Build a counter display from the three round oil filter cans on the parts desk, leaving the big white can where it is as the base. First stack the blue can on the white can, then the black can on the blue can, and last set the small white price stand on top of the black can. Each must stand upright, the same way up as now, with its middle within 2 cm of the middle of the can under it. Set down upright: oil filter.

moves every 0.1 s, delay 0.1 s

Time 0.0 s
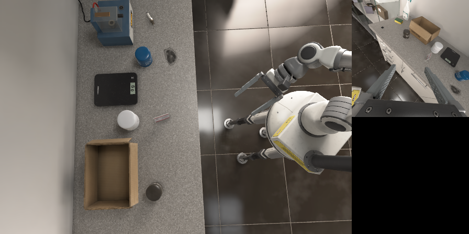C581 R559691296441568457433487573080e653599282

hold
R497502502500501500500
R491505507500503500500
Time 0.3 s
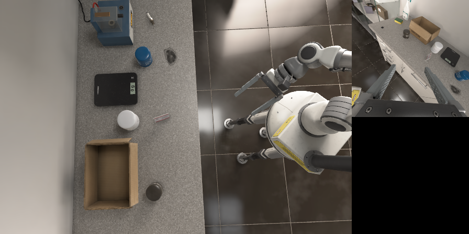C581 R559691296441568457433487573080e653599282

R482510513499506501500
R473514520499510501500
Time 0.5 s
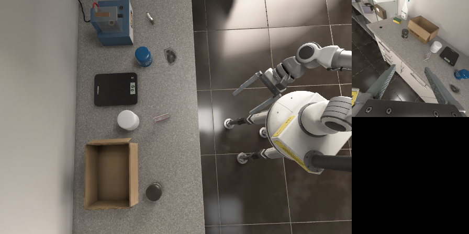C581 R557692297440568458434487574080e652598283

R466519526498513501500
R460521530498515501500
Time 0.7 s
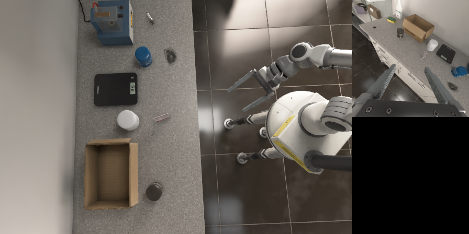C581 R551695301436567462440488579080e647598286

R458523533498516501500
R457524534498516502500
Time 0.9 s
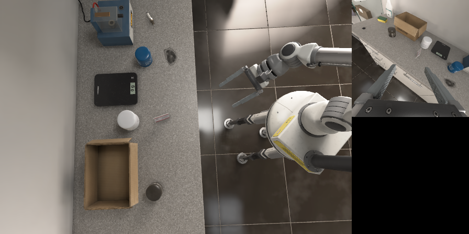C581 R543700307432566467448489585080e639598291

R457524534498516502500
R457524534499517502500
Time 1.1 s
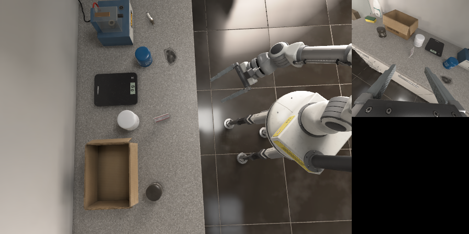C581 R535704314429565473457490590080e630600296

R457523534499517501500
R458523534498517501500
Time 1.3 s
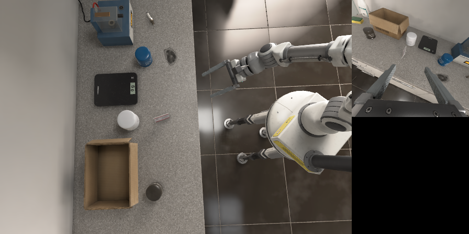C581 R528708319426564479465490593080e621602301

R457523534498517502500
R457523534499517502500
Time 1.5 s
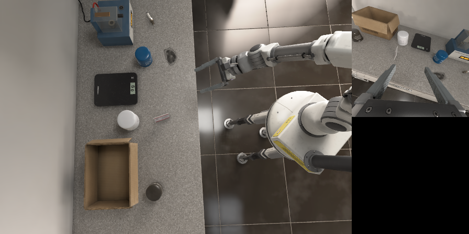C581 R518714327424564488478492597080e613605305

R458523534499516502500
R458523534498516502500
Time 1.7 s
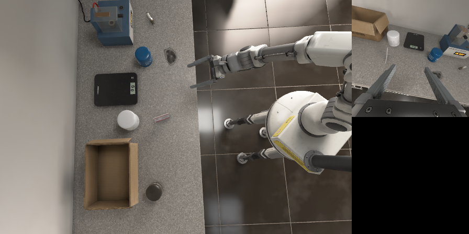C581 R509718333422563496489493599080e605609308

R458523535498517502500
R457523534498517502500
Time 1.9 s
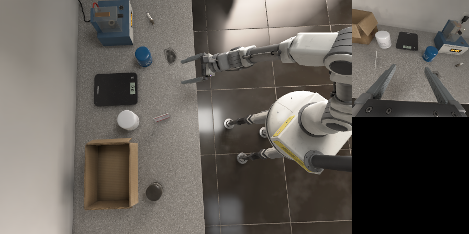C581 R501723339422562503499495600080e598614310

R458523535499517502500
R458523535499516502500
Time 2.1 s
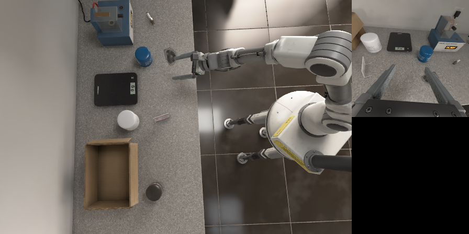C581 R493728346422561511511496599080e590620311

R460521533499516502500
R463520530498515501500
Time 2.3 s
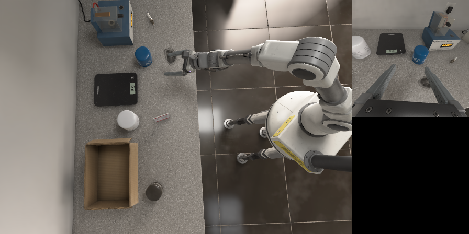C581 R484733352423561518521497598080e582627311

R469517526499513501500e471532489
R474514522499510501500e474530486
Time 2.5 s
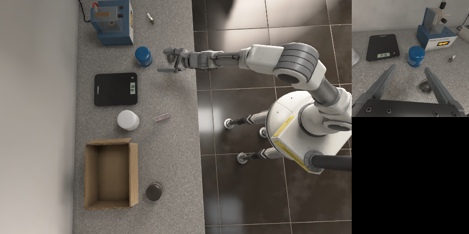C581 R478737358425561525530499595080e576634311

R480509516500508502500
R486505511500506501500
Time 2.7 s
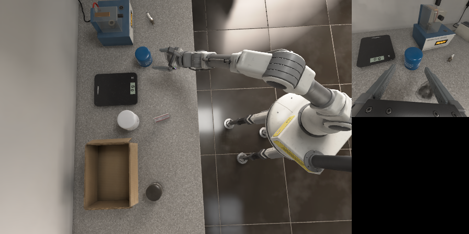C581 R473740362426561529536500593080e571640309

R492503507
hold
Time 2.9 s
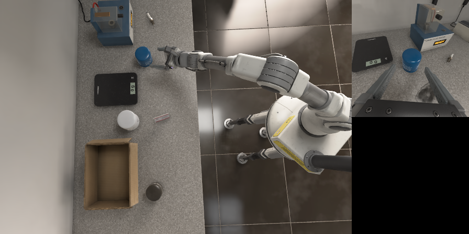C581 R470740364427560532540500592080e568643307

hold
hold
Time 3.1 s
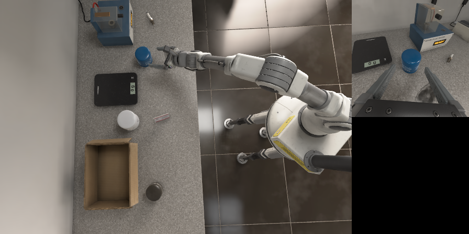C581 R470741364427561532540500592080e568644308

hold
R495504503500501501500e495507495
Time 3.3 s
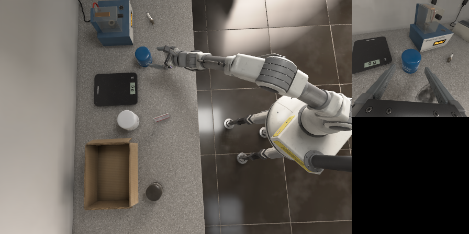C581 R470741364427560532540500592080e568644307

R490508505e491515496
R484514508e489522503
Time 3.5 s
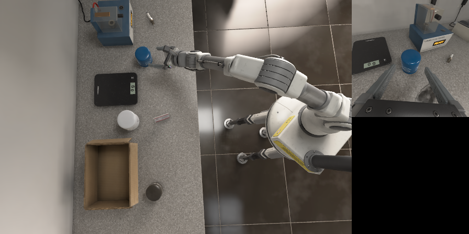C581 R469741365427560533541500591080e567645307

R480517510
R476521512
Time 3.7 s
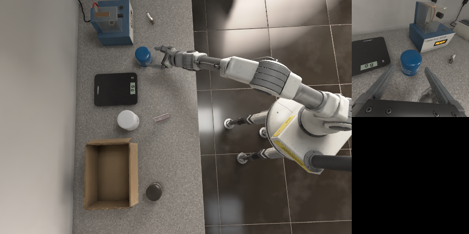C581 R465744366427560533541500591080e565649307

R475521512
R478519510
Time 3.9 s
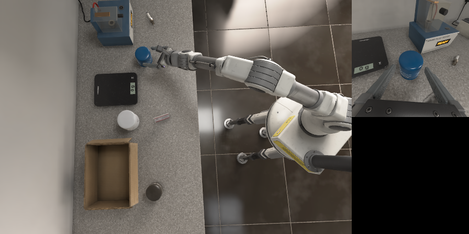C581 R460749369427560533541500591080e563655310

R481515509
R483514507
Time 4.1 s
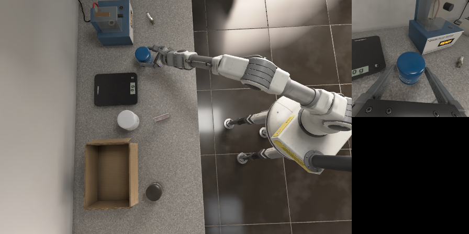C581 R456752371427560533541500591080e562661314

R485512507
R488510505
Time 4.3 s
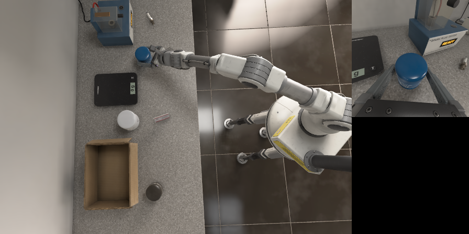C581 R453755372427560533541500591080e561667317

R491507505
R495504502
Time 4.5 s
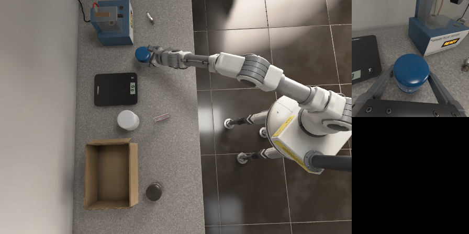C581 R451757373427560533541500591080e562671320

hold
hold
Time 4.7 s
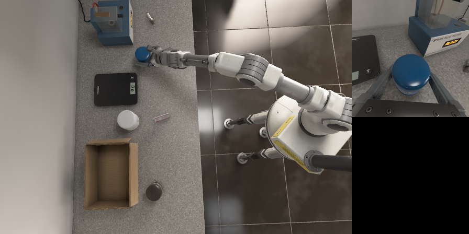C581 R450757374427560533541500591080e562673322

R500500500500500500460
R500500500500500500460
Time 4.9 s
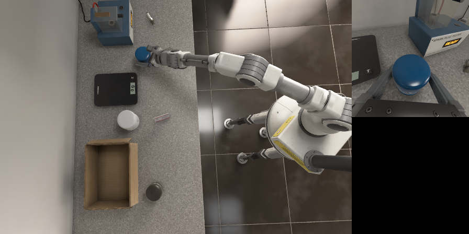C581 R450757373427560533541500591079e562673322

R500500500500500500490
R500500500500500500490
R500499500500500500490
R500492499
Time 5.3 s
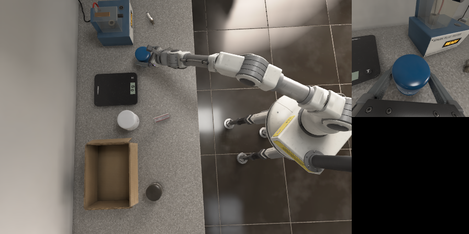C581 R450757373427560533541500591077e562673322

R499484495
R496475482
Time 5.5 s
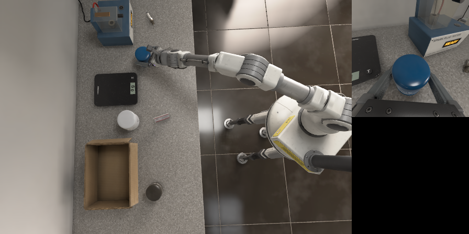C581 R450756373427560533541500591077e562673321

R493473467500499500500
R490473455
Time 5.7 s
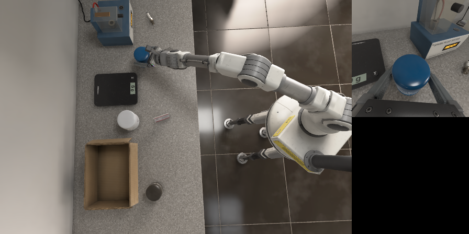C581 R449751369427560532541500591077e562669319

R489473449500499500500
R488473445500499500500
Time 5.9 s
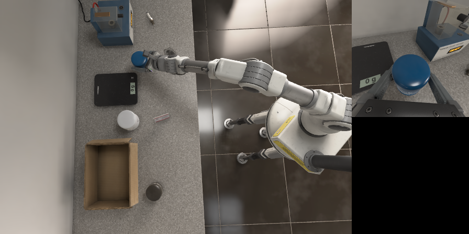C581 R447746360426560532540500592077e561664313

R488473445500499500500
R489475444500499500500
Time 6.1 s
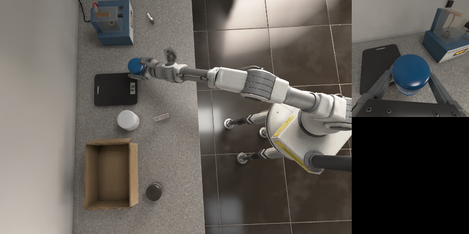C581 R445741349426560531539500592077e560659304

R489477444500499500500
R488479443500498500500
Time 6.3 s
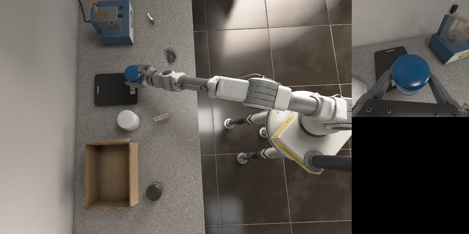C581 R443736338426560531539500592077e560656297

R488481442
R488483442
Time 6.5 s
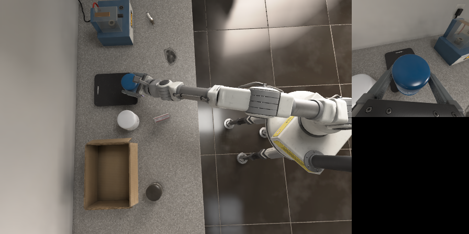C581 R441733330426560530538500593077e560654290

R487485441500499500500
R488487444
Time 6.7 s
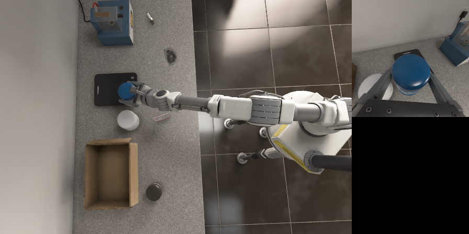C581 R438729316426560530537500593077e561653284

R489490448500498500500
R491497456
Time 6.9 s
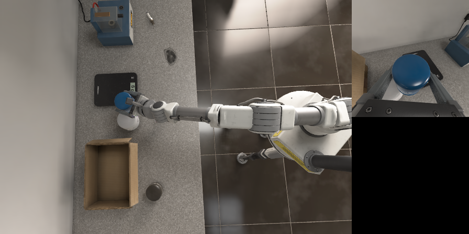C581 R436727305426560529536500593077e561653278

R493504465
R496509478
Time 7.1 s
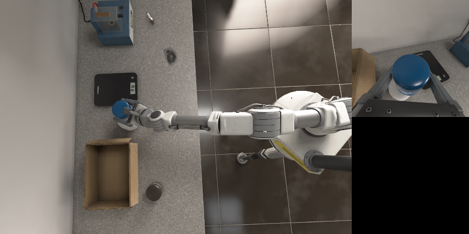C581 R435727296425560528535500594077e561654275

R497508488
R499506494
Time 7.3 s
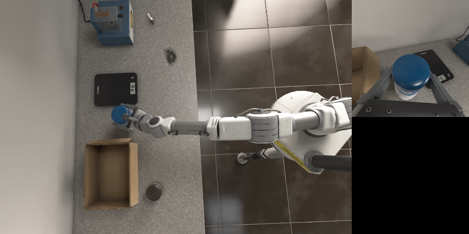C581 R434729292425560528535500593077e560657272

hold
hold
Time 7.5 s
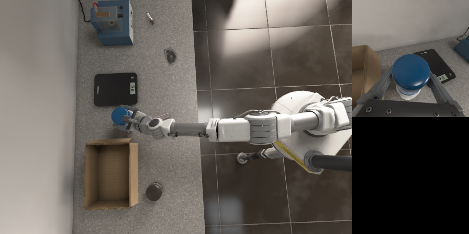C581 R434730291425560528535500594077e560658271

hold
hold
R500503501
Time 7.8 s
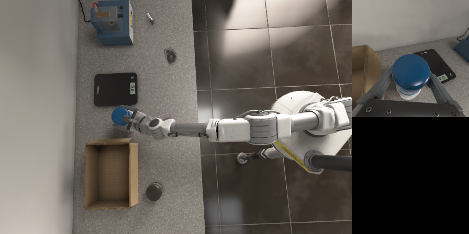C581 R434730291425560528535500594077e560658271

R500506501
R500509501
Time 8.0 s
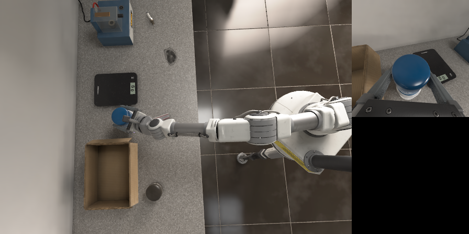C581 R434731292425560528535500594077e560659271

R500509500
R501508500
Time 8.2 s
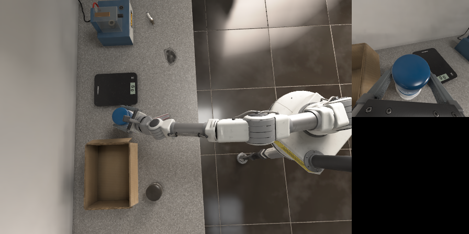C581 R434732292425560528535500594077e560660271

R501507500
hold
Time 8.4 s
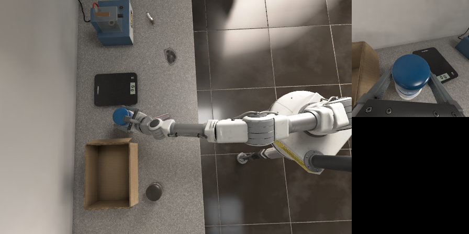C581 R434734292425560528535500594077e559661270

hold
hold
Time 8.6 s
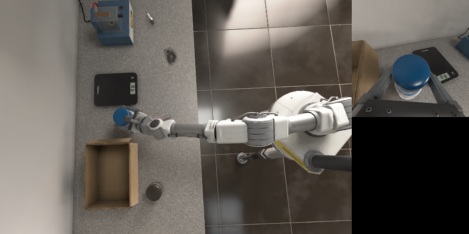C581 R434735292425560528535500594077e559661270

hold
R500501500500500500510
hold
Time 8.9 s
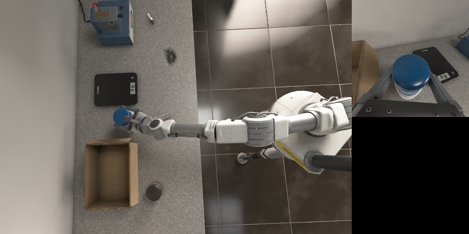C581 R434735292425560528535500594077e559661270

hold
hold
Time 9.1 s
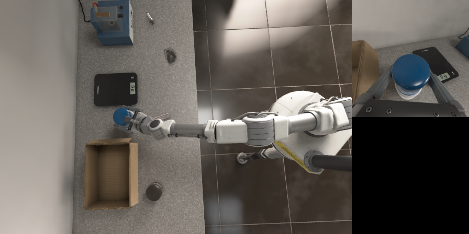C581 R434735292425560528535500594080e559662270

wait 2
R506495498
R513490495
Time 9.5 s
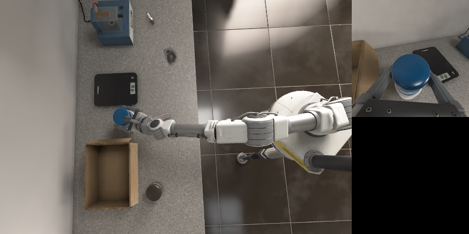C581 R434735292425560528535500594080e559662270

R522481491
R529476488500499500500
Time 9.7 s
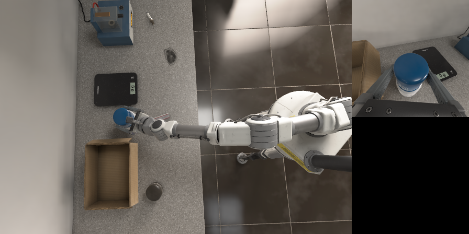C581 R437733291425560528535500594080e561658268

R536472483500494500500
R540474476500488500500
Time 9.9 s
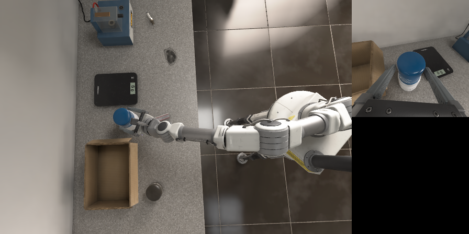C581 R443727288424560527534500594080e565651264

R538486465500485499500
R533501454500484499500
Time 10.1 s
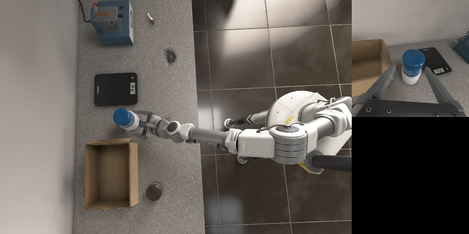C581 R451722283422559520525501597080e571642259

R527513447501485499500
R526516446501485499500
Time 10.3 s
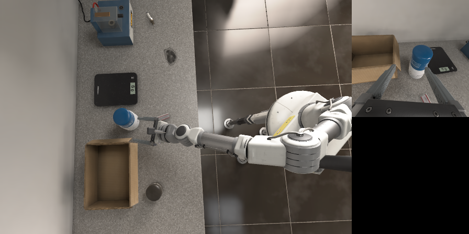C581 R457724274421560511514500599080e576638254

R525517446500485499500
R525517446500485500500
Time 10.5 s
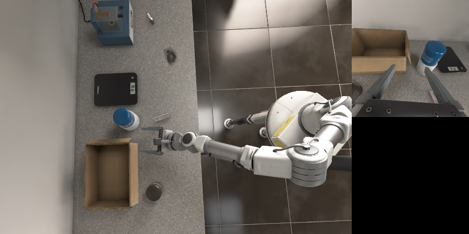C581 R462727263420560504504499600080e580639246

R525517445500485500500
R526518445500485500500
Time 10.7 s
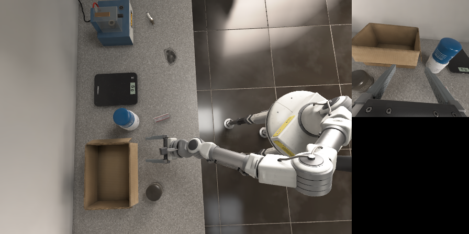C581 R467730252420560496494500600080e583640241

R525517447500485499500
R526517446500485499500
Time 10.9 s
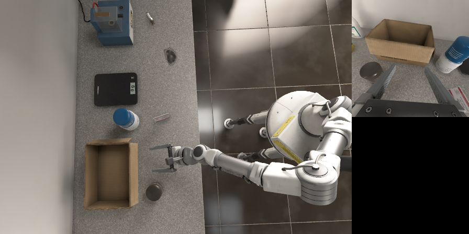C581 R471732244421560490487500599080e587641235

R525516449500485499500
R523515453500486500500
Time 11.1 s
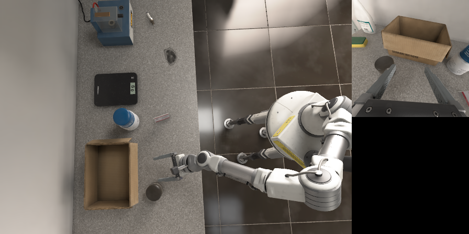C581 R478737231423561480474500597080e589642232

R519513460500489500500
R516510468500491500500
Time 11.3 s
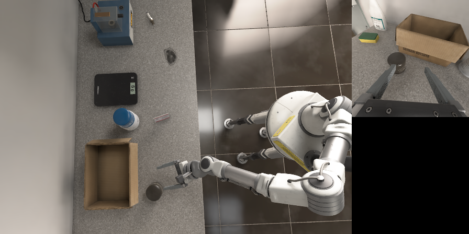C581 R482739223425561473466499594080e592643229

R512507477500493500500e505505492
R508505485500495500500e504504494
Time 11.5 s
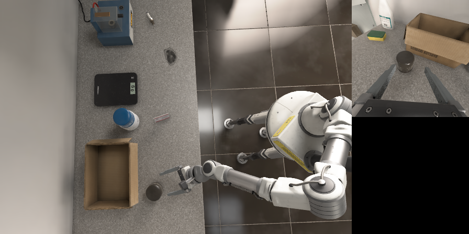C581 R485741217427561469460499592080e593644226

R504503492e502503497
R501501497e500501500
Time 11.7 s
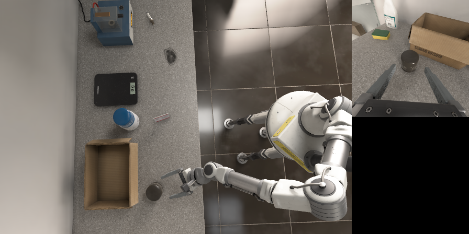C581 R487742214428561467458499591080e594645225

Re499500501
hold
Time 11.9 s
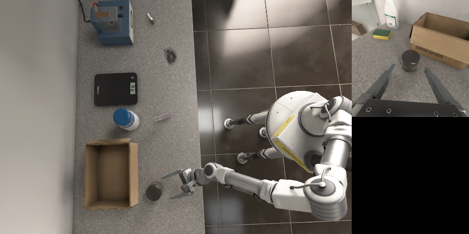C581 R487742214428561467458499591080e594645225

hold
R495503499499500499500
R490508496
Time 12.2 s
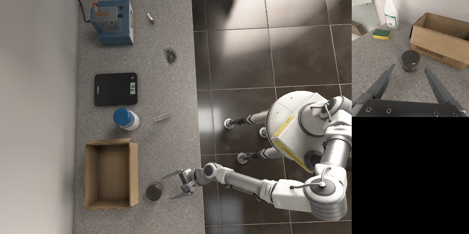C581 R487742214428561466458500591080e594645225

R483514494
R479518490
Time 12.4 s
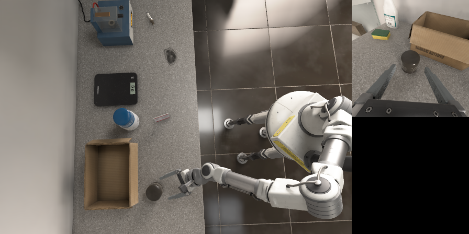C581 R484744213428561466458501591080e592646226

R475520490
R475521489e483528500
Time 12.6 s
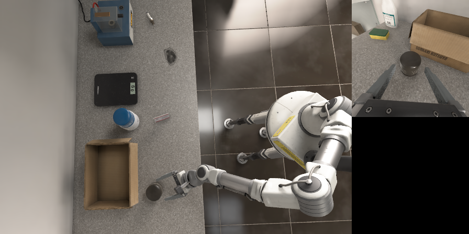C581 R480748211429561466458501591080e589650226

R478519490
R481516491
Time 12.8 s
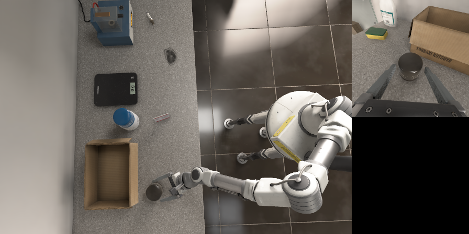C581 R475752209429561466458501591080e586656226

R483514492
R485513493
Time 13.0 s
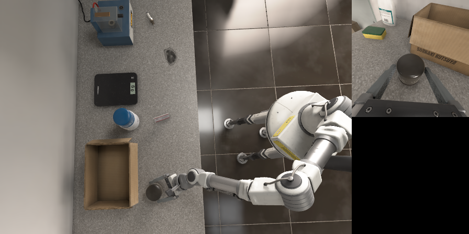C581 R471755207429561466458501591080e583660227

R488510495
R492507497
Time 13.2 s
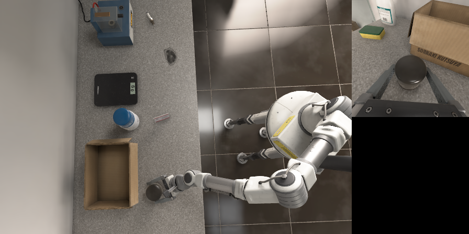C581 R468758205429561466458501591080e580664228

R496503498
hold
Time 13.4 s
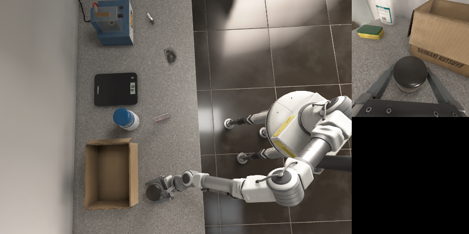C581 R467759205429561466458501591080e579666228

hold
hold
R500500500500500500460
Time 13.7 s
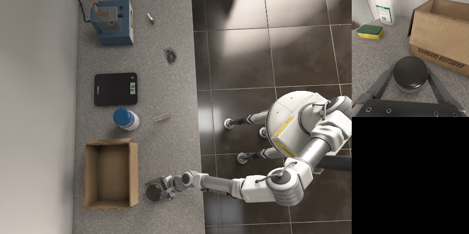C581 R467759205428561466458501591080e579666228

R500500500500500500460
R499500500500500500460
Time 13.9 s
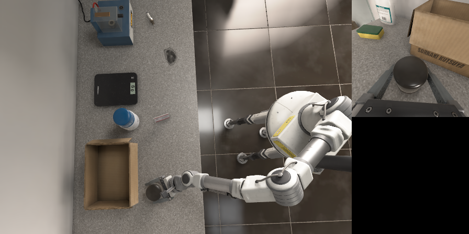C581 R467759205428561466458501591073e579666228

R499500500500500500490
R500496500500500500490
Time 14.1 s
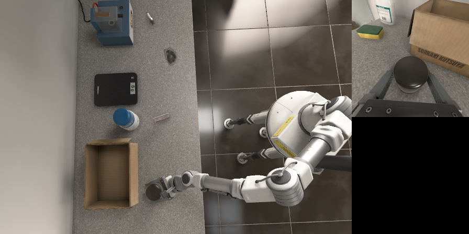C581 R467759205428561466458501591073e579666228

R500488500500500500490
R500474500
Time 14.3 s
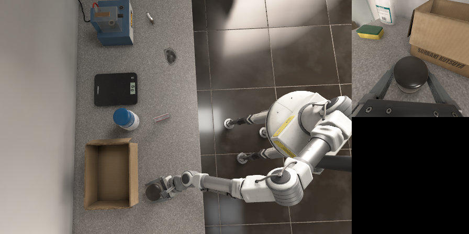C581 R467759205429561466458501591073e579666229

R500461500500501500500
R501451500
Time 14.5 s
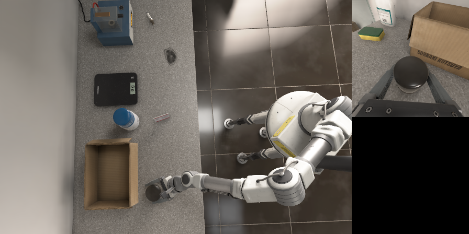C581 R467755205428561466458500591073e579663229

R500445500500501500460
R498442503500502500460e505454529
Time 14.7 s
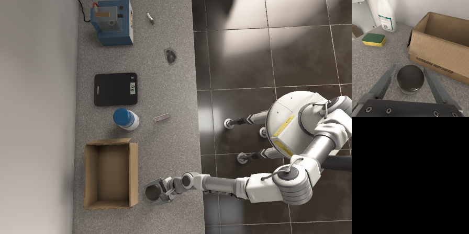C581 R467746205428561467458501591075e580655232

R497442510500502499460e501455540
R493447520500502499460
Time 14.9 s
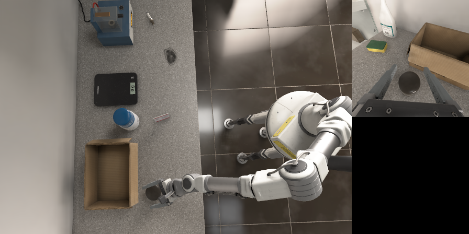C581 R466734205428561467459501591070e581646238

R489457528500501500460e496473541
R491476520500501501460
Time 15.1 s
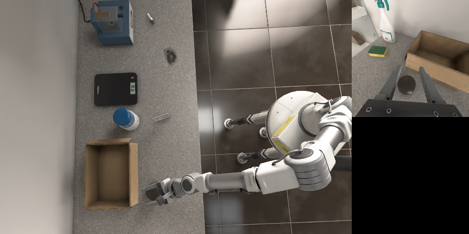C581 R466726207428561468460501592049e581638247

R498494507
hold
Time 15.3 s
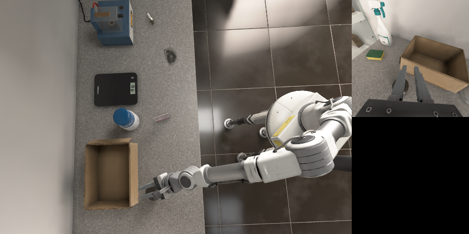C581 R463717213427561469461501592013e580634252

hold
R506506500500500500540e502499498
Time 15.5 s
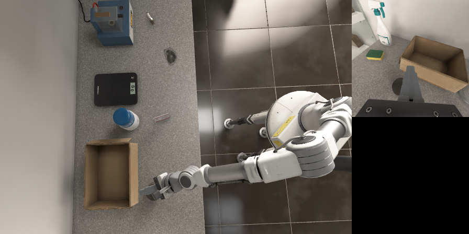C581 R463718213427561469462501592000e580634252

R513514500500499500540
R523525500500499500540
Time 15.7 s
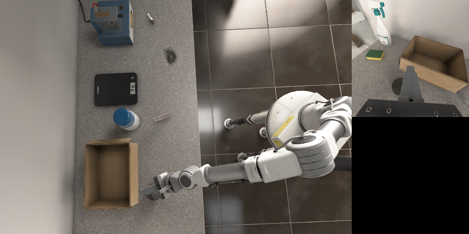C581 R464718213427561469462501592000e581634252

R529532500500498500540
R533536500500499500540
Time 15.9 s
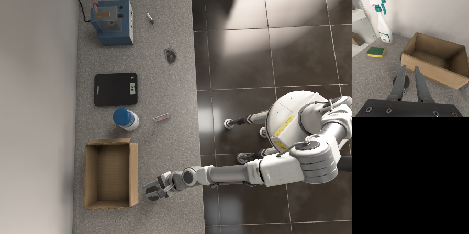C581 R468723214427561468461501592029e583635246

R533536502500499500536
R530532501501499501500
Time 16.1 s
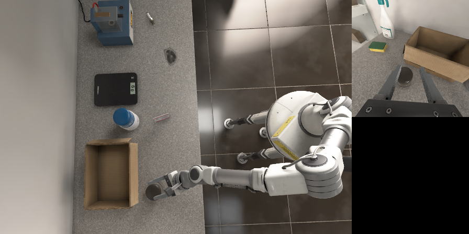C581 R474730214428561468460501591058e587638238

R525527502
R518520501500499500500
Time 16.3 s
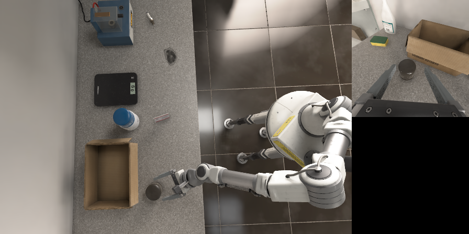C581 R481736214428561467459500591080e590640232

R512513501
R506507501
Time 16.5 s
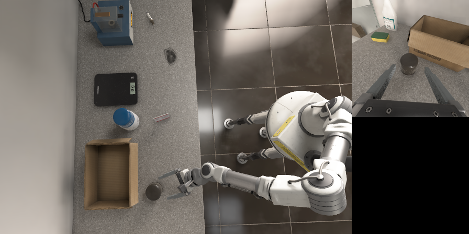C581 R485740214428561467458500591080e592643229

R503503500
hold
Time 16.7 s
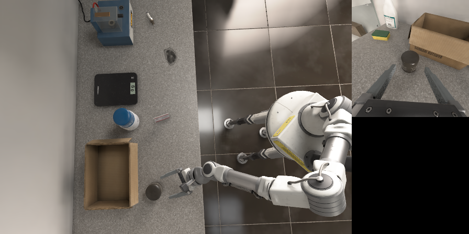C581 R486742215428561467458500591080e592643228

hold
R496504497
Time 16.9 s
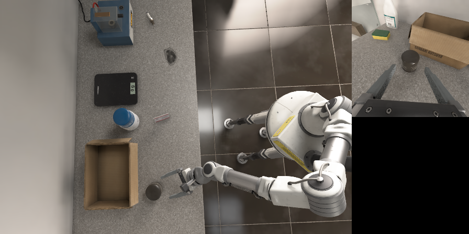C581 R486742214428561467458500591080e592643228

R491508495
R484515492
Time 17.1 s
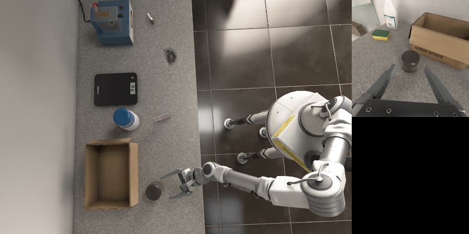C581 R485743214428561466458500591080e592644228

R479518490501500500500
R475521489
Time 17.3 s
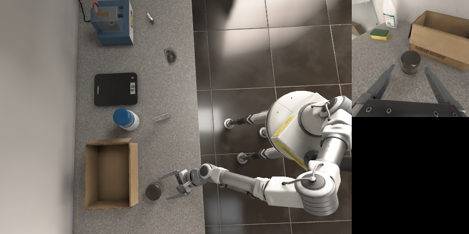C581 R482746212428561467458500591080e590647228

R475521489
R478519491
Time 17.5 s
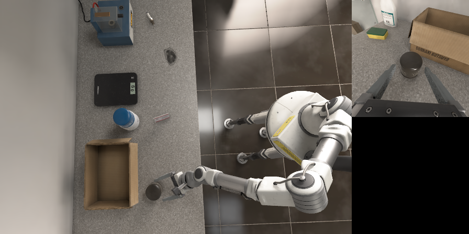C581 R477750210428561467458500591080e586652228

R481516491
R484514492
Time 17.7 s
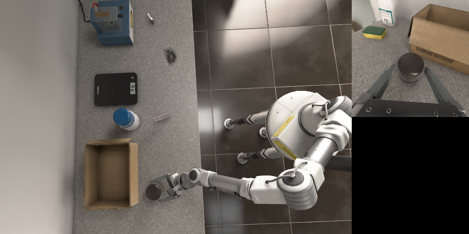C581 R473754208428561467458500591080e583657228

R485513493
R488510495
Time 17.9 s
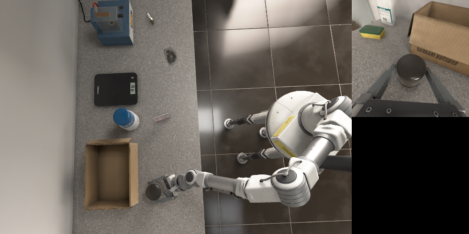C581 R470757206428561467458500591080e580660229

R491507496
hold
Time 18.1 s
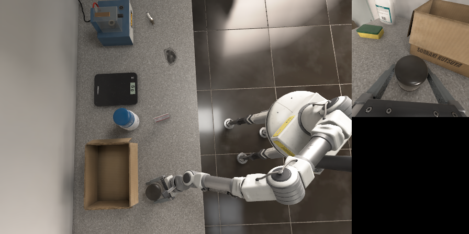C581 R467758205428561467458500591080e578663230

R498501499
hold
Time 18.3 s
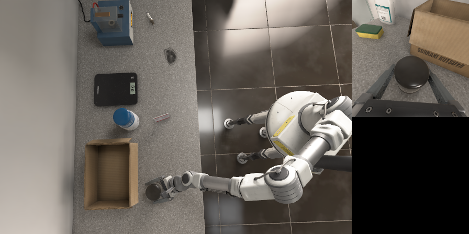C581 R467759205428561467458500591080e577665230

hold
hold
R500500500500500500460
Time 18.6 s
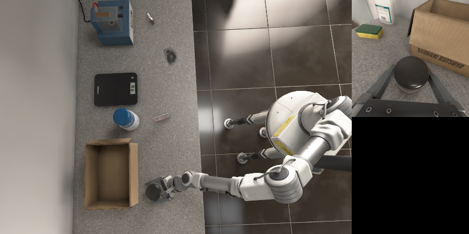C581 R466759205428561467458500591080e577665231

R500500500500500500460
R500500500500500500460
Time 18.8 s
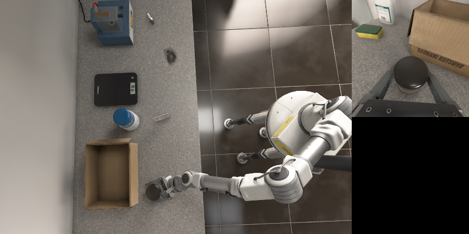C581 R466759205428561467458500591073e577665231

R500500500500500500490
R500496500500500500490
R500488500500500500490e503491501
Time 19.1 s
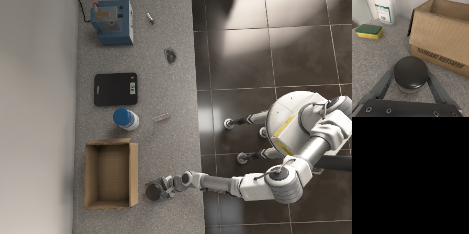C581 R466759205428561467458500591073e577665231

R500475500e504480505
R500461500e505469510
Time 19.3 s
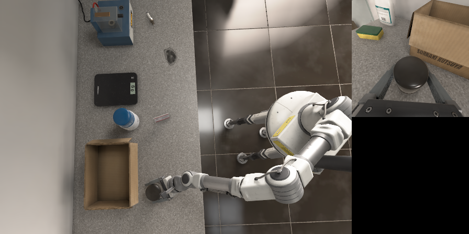C581 R466757205428561467458500591073e578664231

R500450500500501500500
R501444500
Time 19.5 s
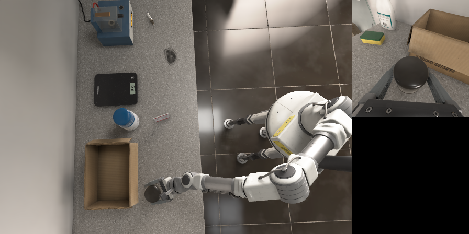C581 R466748205428561467458499591073e579658232

R499441503500502500500
R497441509
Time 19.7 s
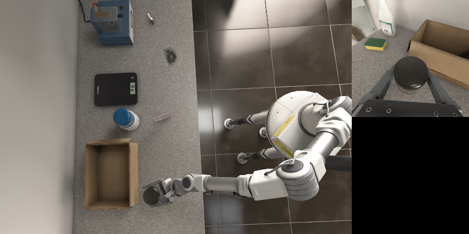C581 R467737205428561468459499591073e580650236

R493448518499501499500
R489457528499501500500
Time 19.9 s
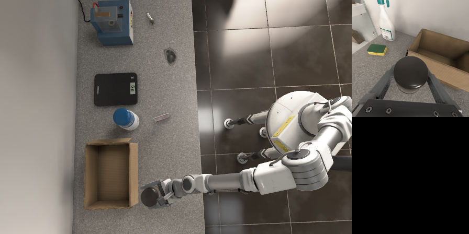C581 R466726207427561469460499592073e580641244

R485464537
R484476544500501500500
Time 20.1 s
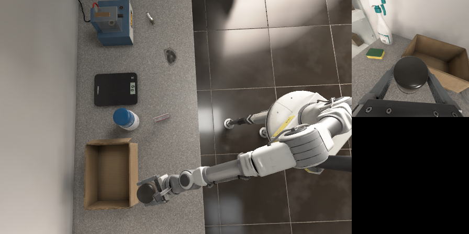C581 R463719213427561469461500592073e577635257

R480482552
R480490555499501500500
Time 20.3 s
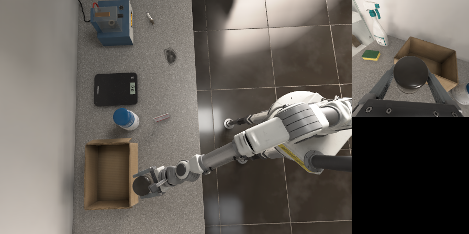C581 R460714222427561471462499593073e574633272

R479492555499501500500
R478492556500501500500
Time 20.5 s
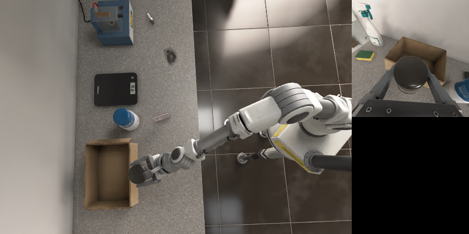C581 R456712233426561471463500593073e571635285

R478492557500501500500
R479492555500501500500
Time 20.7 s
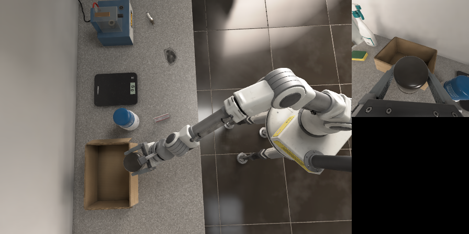C581 R451711244426562472464499593073e569639296

R479492555
R479492555500501500500
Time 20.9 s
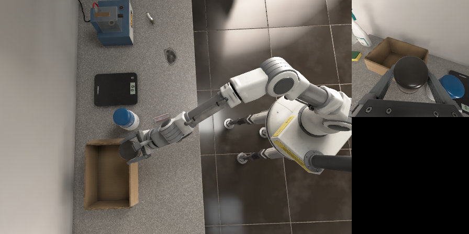C581 R447709255426562472464500593073e568643306

R479492556499502500500
R480492553
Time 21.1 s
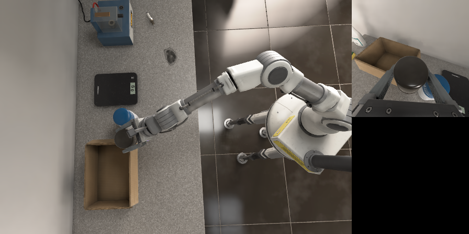C581 R442708266426562473465500594073e567649313

R481495548500501501500
R484501539
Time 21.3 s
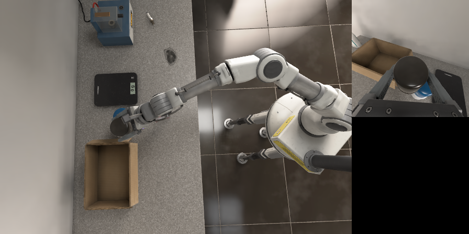C581 R438706276426562473466500594073e566655319

R489507530
R493510519500501500500
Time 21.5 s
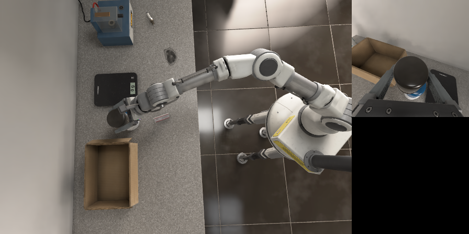C581 R435707283426561473466500594073e565660321

R496509512
R498505504
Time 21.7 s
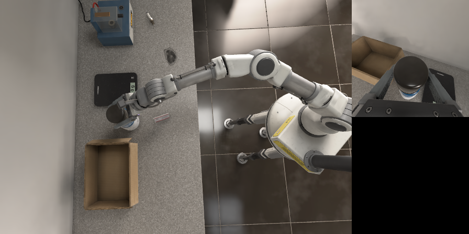C581 R434709287426561474467500594073e565663323

hold
hold
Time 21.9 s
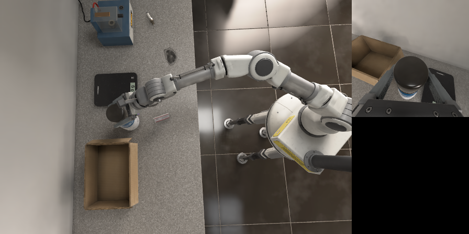C581 R434710288426561474467500594073e564664323

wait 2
R501505500
R501510500
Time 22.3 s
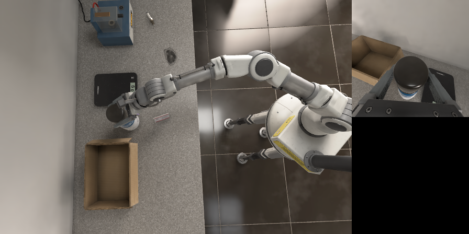C581 R434710288425561474467500594073e564664323

R500513500500500501500
R500511500
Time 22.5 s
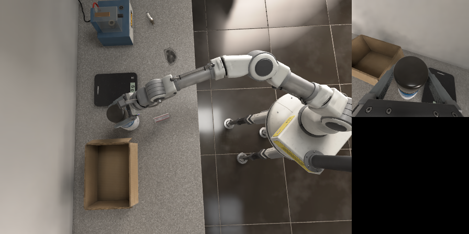C581 R434712287426561474467500594073e564665323

R501507500
hold
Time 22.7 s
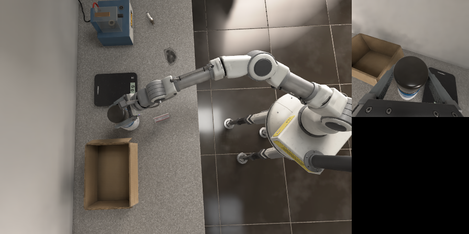C581 R434715287425561474467500594073e564666323

hold
hold
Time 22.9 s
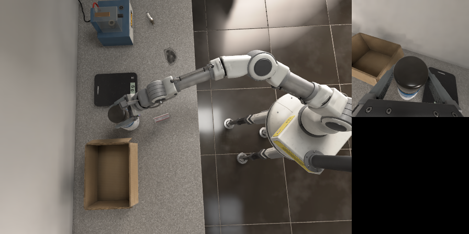C581 R434715287425561474467500594073e564666323

R500499500
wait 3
R500500500500500500510
hold
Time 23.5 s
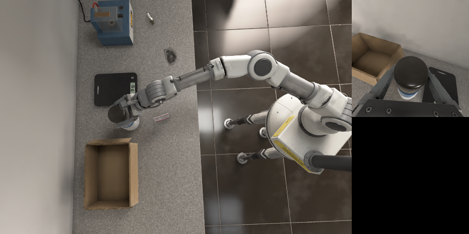C581 R434715288425561474467500594073e564666323

hold
hold
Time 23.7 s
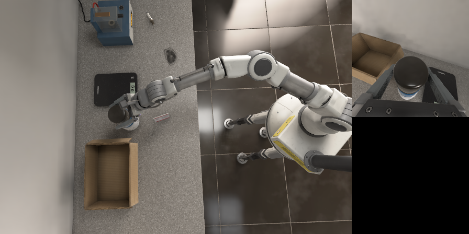C581 R434715288425561474467500594080e564666323

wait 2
R505497502
R511492504
R520484507
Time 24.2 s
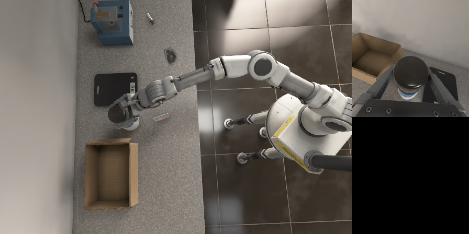C581 R434715288425561474467500594080e565665324

R527478509
R535474511498500498500
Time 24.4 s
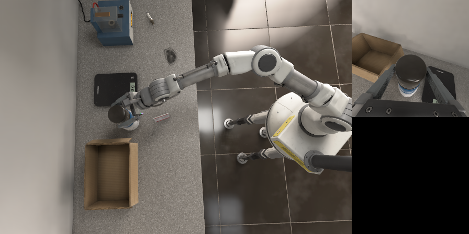C581 R438712289425561474467500594080e567661327

R540475512496499497460
R544491512494499496500
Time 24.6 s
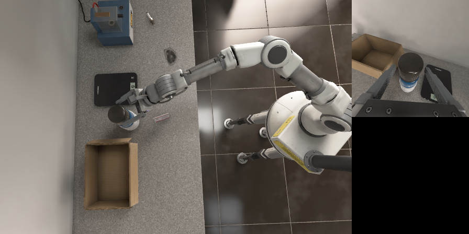C581 R444707291425561474467500595080e573654331

R546510511493499496500
R544527510493499496500
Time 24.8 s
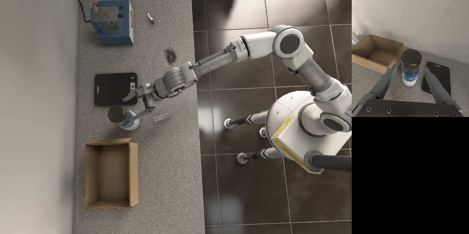C581 R450704293426561472467503594073e579649337

R542535509494499496500
R541539508494500496500
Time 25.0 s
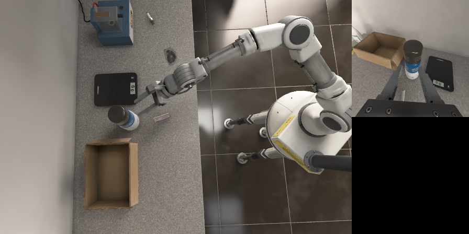C581 R461708296428562468467510594040e585648343

R541539508494500496500
R540537508494499496500
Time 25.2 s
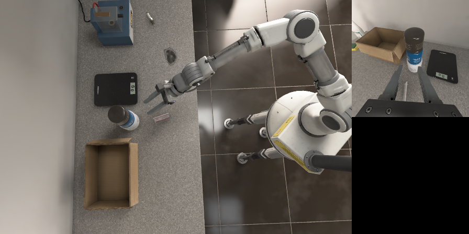C581 R469716298430562466467514593040e590648347

R539538509494499496500
R537536508494499497500
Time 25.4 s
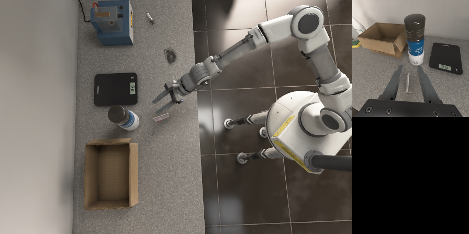C581 R477723299431563463467518593040e594649351

R534532507495500497500
R528526505495500497500
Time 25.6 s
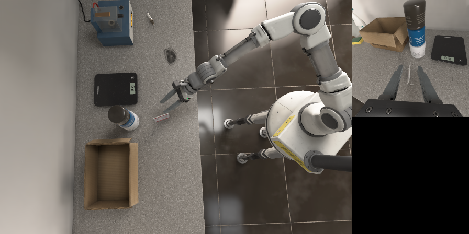C581 R484731301433563460467523592040e598652356

R523521504496500497500
R516516504
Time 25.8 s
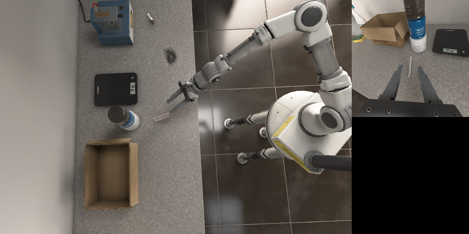C581 R490736302434563459468526591040e601655359

R511510503499499499500
R506505501
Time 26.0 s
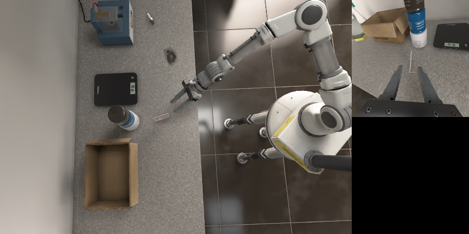C581 R494739303435563457468529590040e603657361

hold
hold
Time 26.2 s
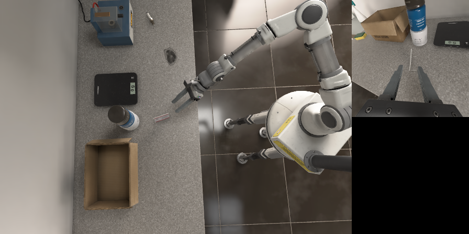C581 R495740303435563457468529590040e604659363

hold
R494505496500502500500
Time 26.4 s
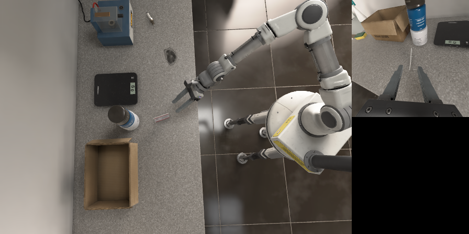C581 R495741303435563457468529590040e604659363

R487510492499503500500
R479517487
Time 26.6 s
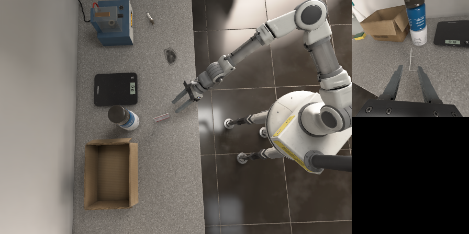C581 R494742302435563457469529590040e603658362

R475522485
R474524484
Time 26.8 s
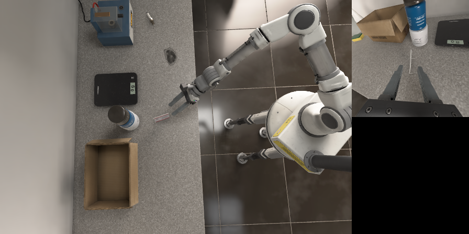C581 R490745300434562458470530591040e598658358

R476523484501501500500
R479520487
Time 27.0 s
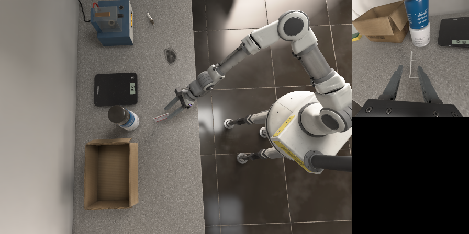C581 R485750297434562458470530591040e591661355

R482517489
R486514493
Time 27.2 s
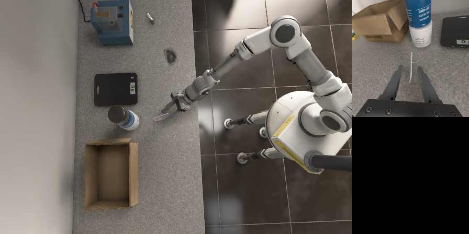C581 R481754294434563458471530591040e585662351

R489510494500500500500
hold
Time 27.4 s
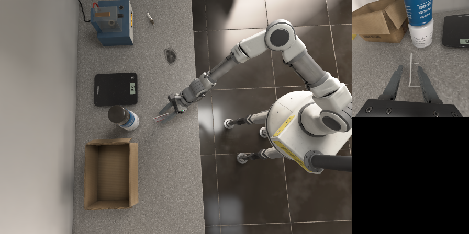C581 R478756292434562458471530591040e582664349

R498502499
hold
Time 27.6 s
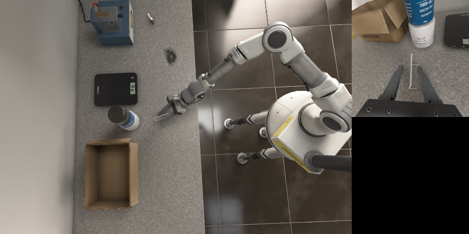C581 R477757292434563458471530591040e581666348

hold
R500500500500500500460
hold
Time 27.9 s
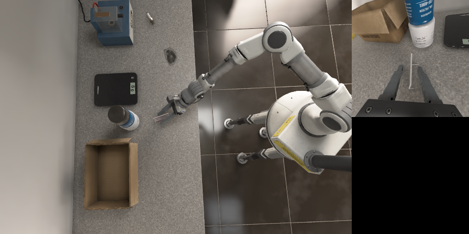C581 R477757292434563458471530591040e581666348

hold
hold
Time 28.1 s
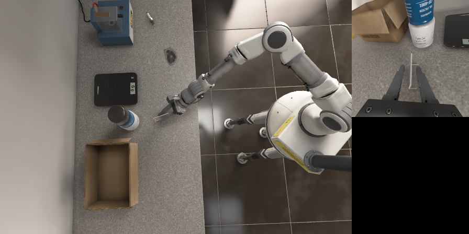C581 R477757292434562458471530591025e581666348

hold
hold
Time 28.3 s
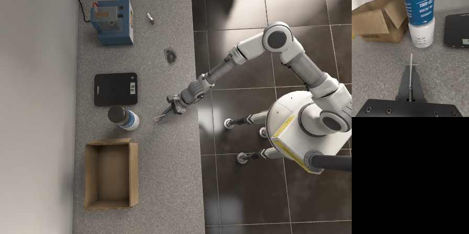C581 R477757292434562458471530591003e581666348

R500496500
R500489500
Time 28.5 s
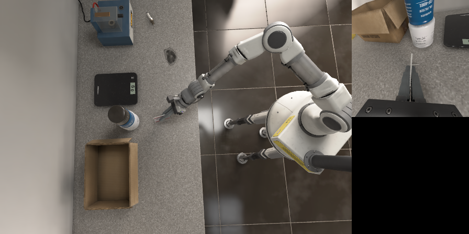C581 R477757292434562458471530591002e581666348

R498477500
R495466500500502500500
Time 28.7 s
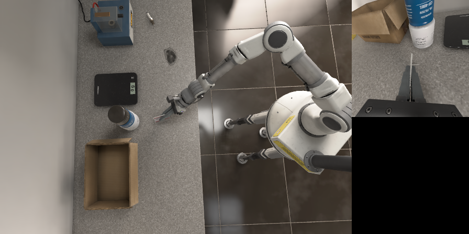C581 R477756292434563458471530591002e581665348

R491456500500503500500
R489449499500503500500e507469491
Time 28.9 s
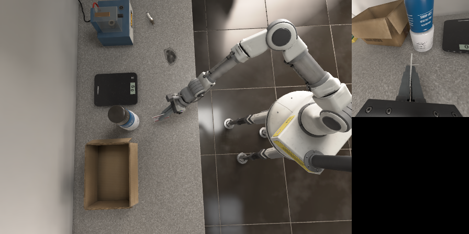C581 R476750292434563459472530591002e583661348

R488445500500504500500e508469490
R488444499500504500500e508470489
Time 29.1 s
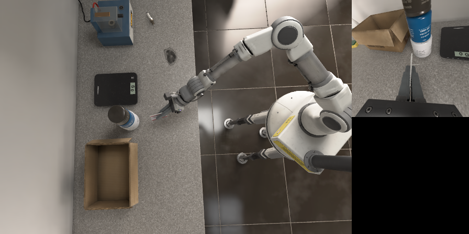C581 R475743291433563460473530592002e584655346

R487444499500504500500e508473489
R487443499500504500500
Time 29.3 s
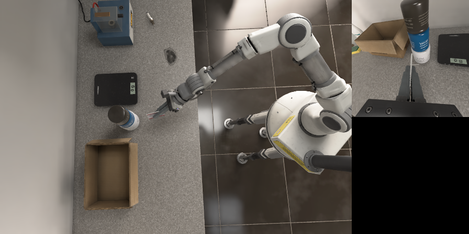C581 R472729291432563462476529593002e586649344

R487443499500504500500
R487444499500504500500
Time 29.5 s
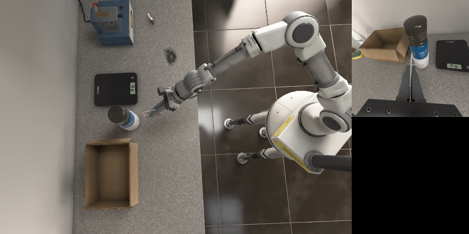C581 R469718291431563464479530593002e587644342

R486444500500504500500
R485445499500504501500
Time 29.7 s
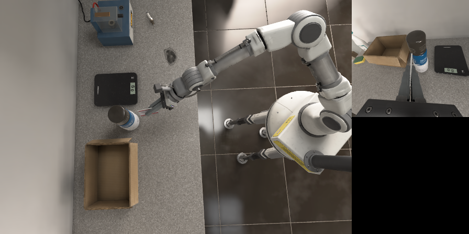C581 R467707291430563466481530594002e588640340

R477451498500505501500
R464461497500505501500
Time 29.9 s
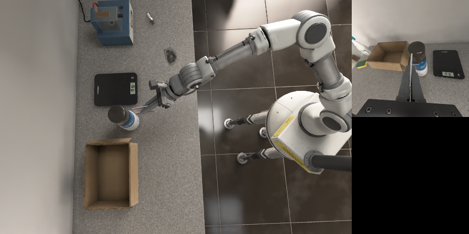C581 R464696291429563468484530594002e589637337

R455476495500505500500
R452490496500504500500
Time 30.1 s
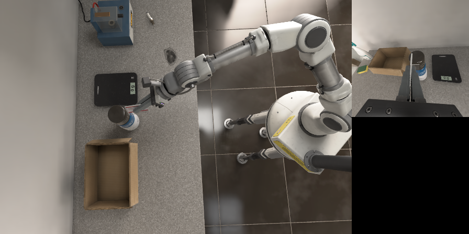C581 R458688290428563470487529595002e585637333

R457500496500504501500
R464509497
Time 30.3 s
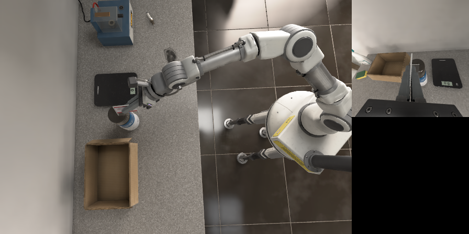C581 R449685289427563472489530595002e578642328

R474513498
R484512499
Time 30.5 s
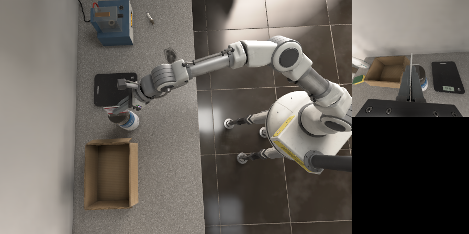C581 R441686288427563473491530595002e572647323

R492509500500501500500
hold
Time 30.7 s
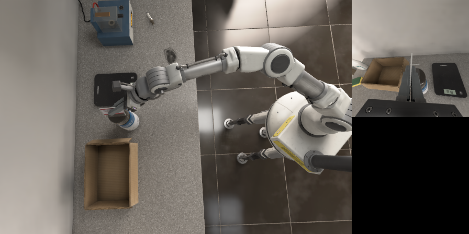C581 R438689288426562474491530595002e569651321

hold
hold
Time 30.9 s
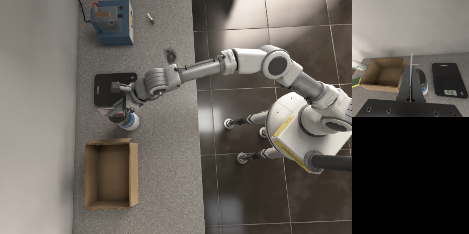C581 R437690288426563474492530595002e568652320

R500505500
R500510500
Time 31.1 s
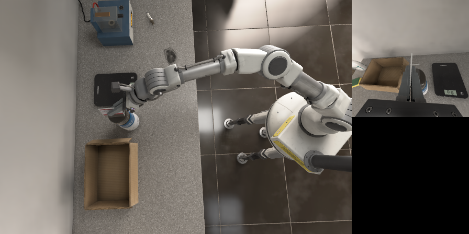C581 R437690288426562474492530595002e568652320

R500514500
R500512500
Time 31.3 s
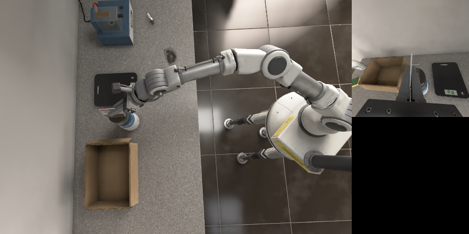C581 R437692288426562474492530595002e568652320

R501508500
hold
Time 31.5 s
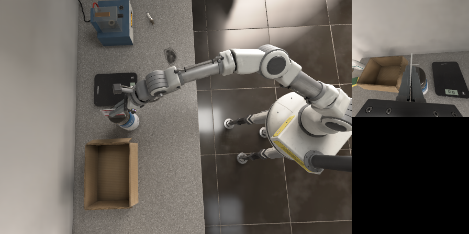C581 R437695288426563474492530595002e568653321

hold
hold
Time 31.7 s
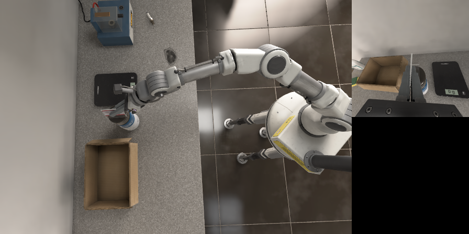C581 R437695288426562474492530595002e568653321

R500500500500500500528
hold
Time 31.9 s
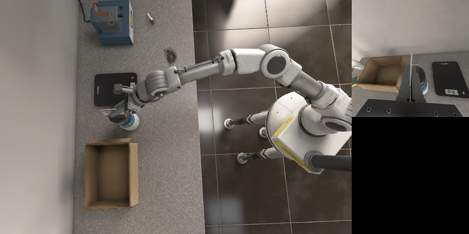C581 R437695288426562474492530595003e568653321

hold
hold
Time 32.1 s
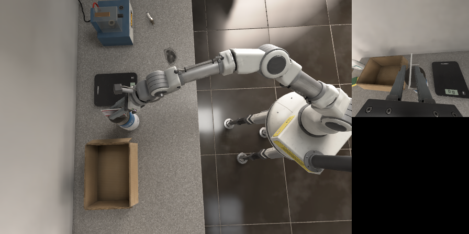C581 R437695288426562474492530595030e568653321

hold
R505496501
R512490504
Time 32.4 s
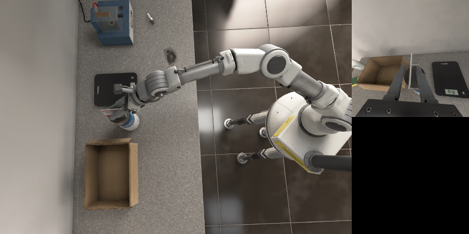C581 R437695288426562474492530595030e568653321

R521482507
R527476509
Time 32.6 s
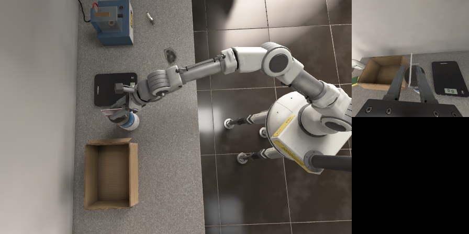C581 R439693289426562474492530595030e570651323

R532472510
R535471512500500500540e533467515
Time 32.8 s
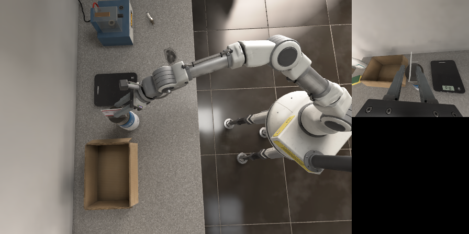C581 R444689290426562474492530595030e575646326

R535471512500499499540e534469513
R534473511500499499540e532474512
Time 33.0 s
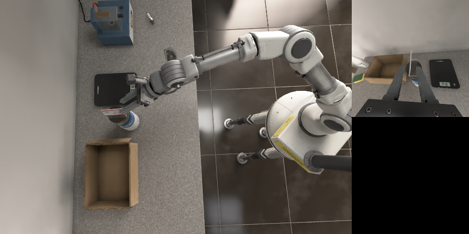C581 R451683293426562475492530595039e581639329

R529476509500500499527
R524480508500500500500
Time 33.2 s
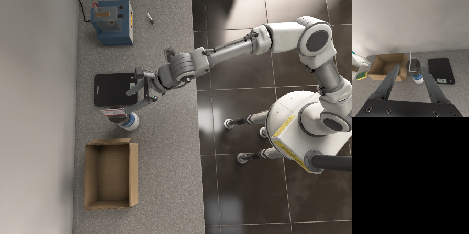C581 R458678295426562474492530595067e588633332

R517485505
R512491504
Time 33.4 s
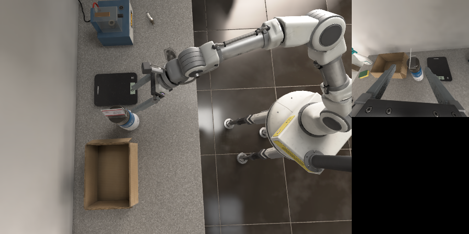C581 R462674297426562475492530595080e593630333

R506495502
hold
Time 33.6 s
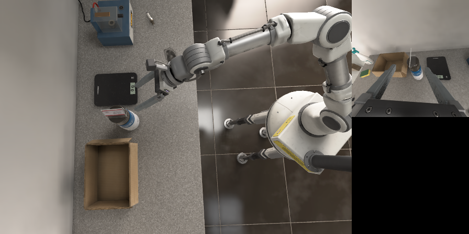C581 R465671298426562474492530595080e595628334

hold
hold
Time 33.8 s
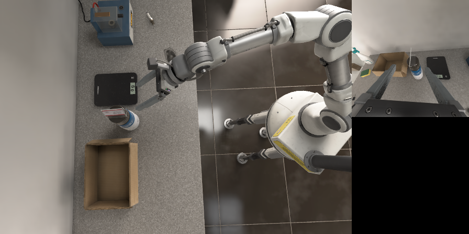C581 R466671298426562474492530595080e596628334

hold
hold
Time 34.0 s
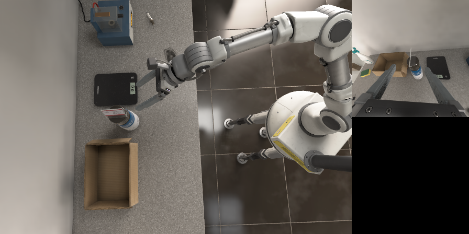C581 R466671298426562474492530595080e596628334

hold
hold
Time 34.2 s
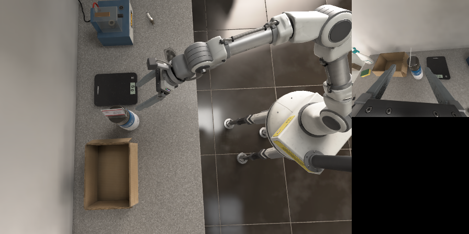C581 R466671298426562474492530595080e596628334

hold
hold
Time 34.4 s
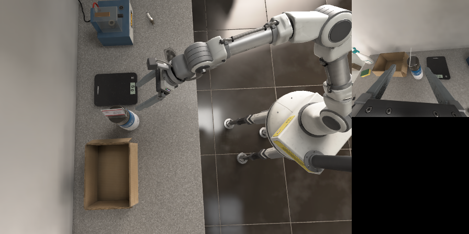C581 R466671298426562474492530595080e596628334

hold
hold
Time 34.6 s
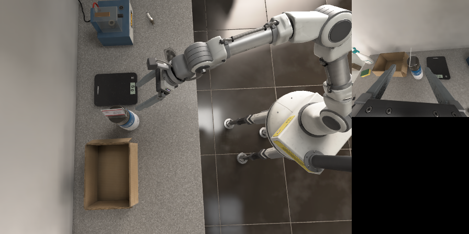C581 R466671298426562474492530595080e596628334

done
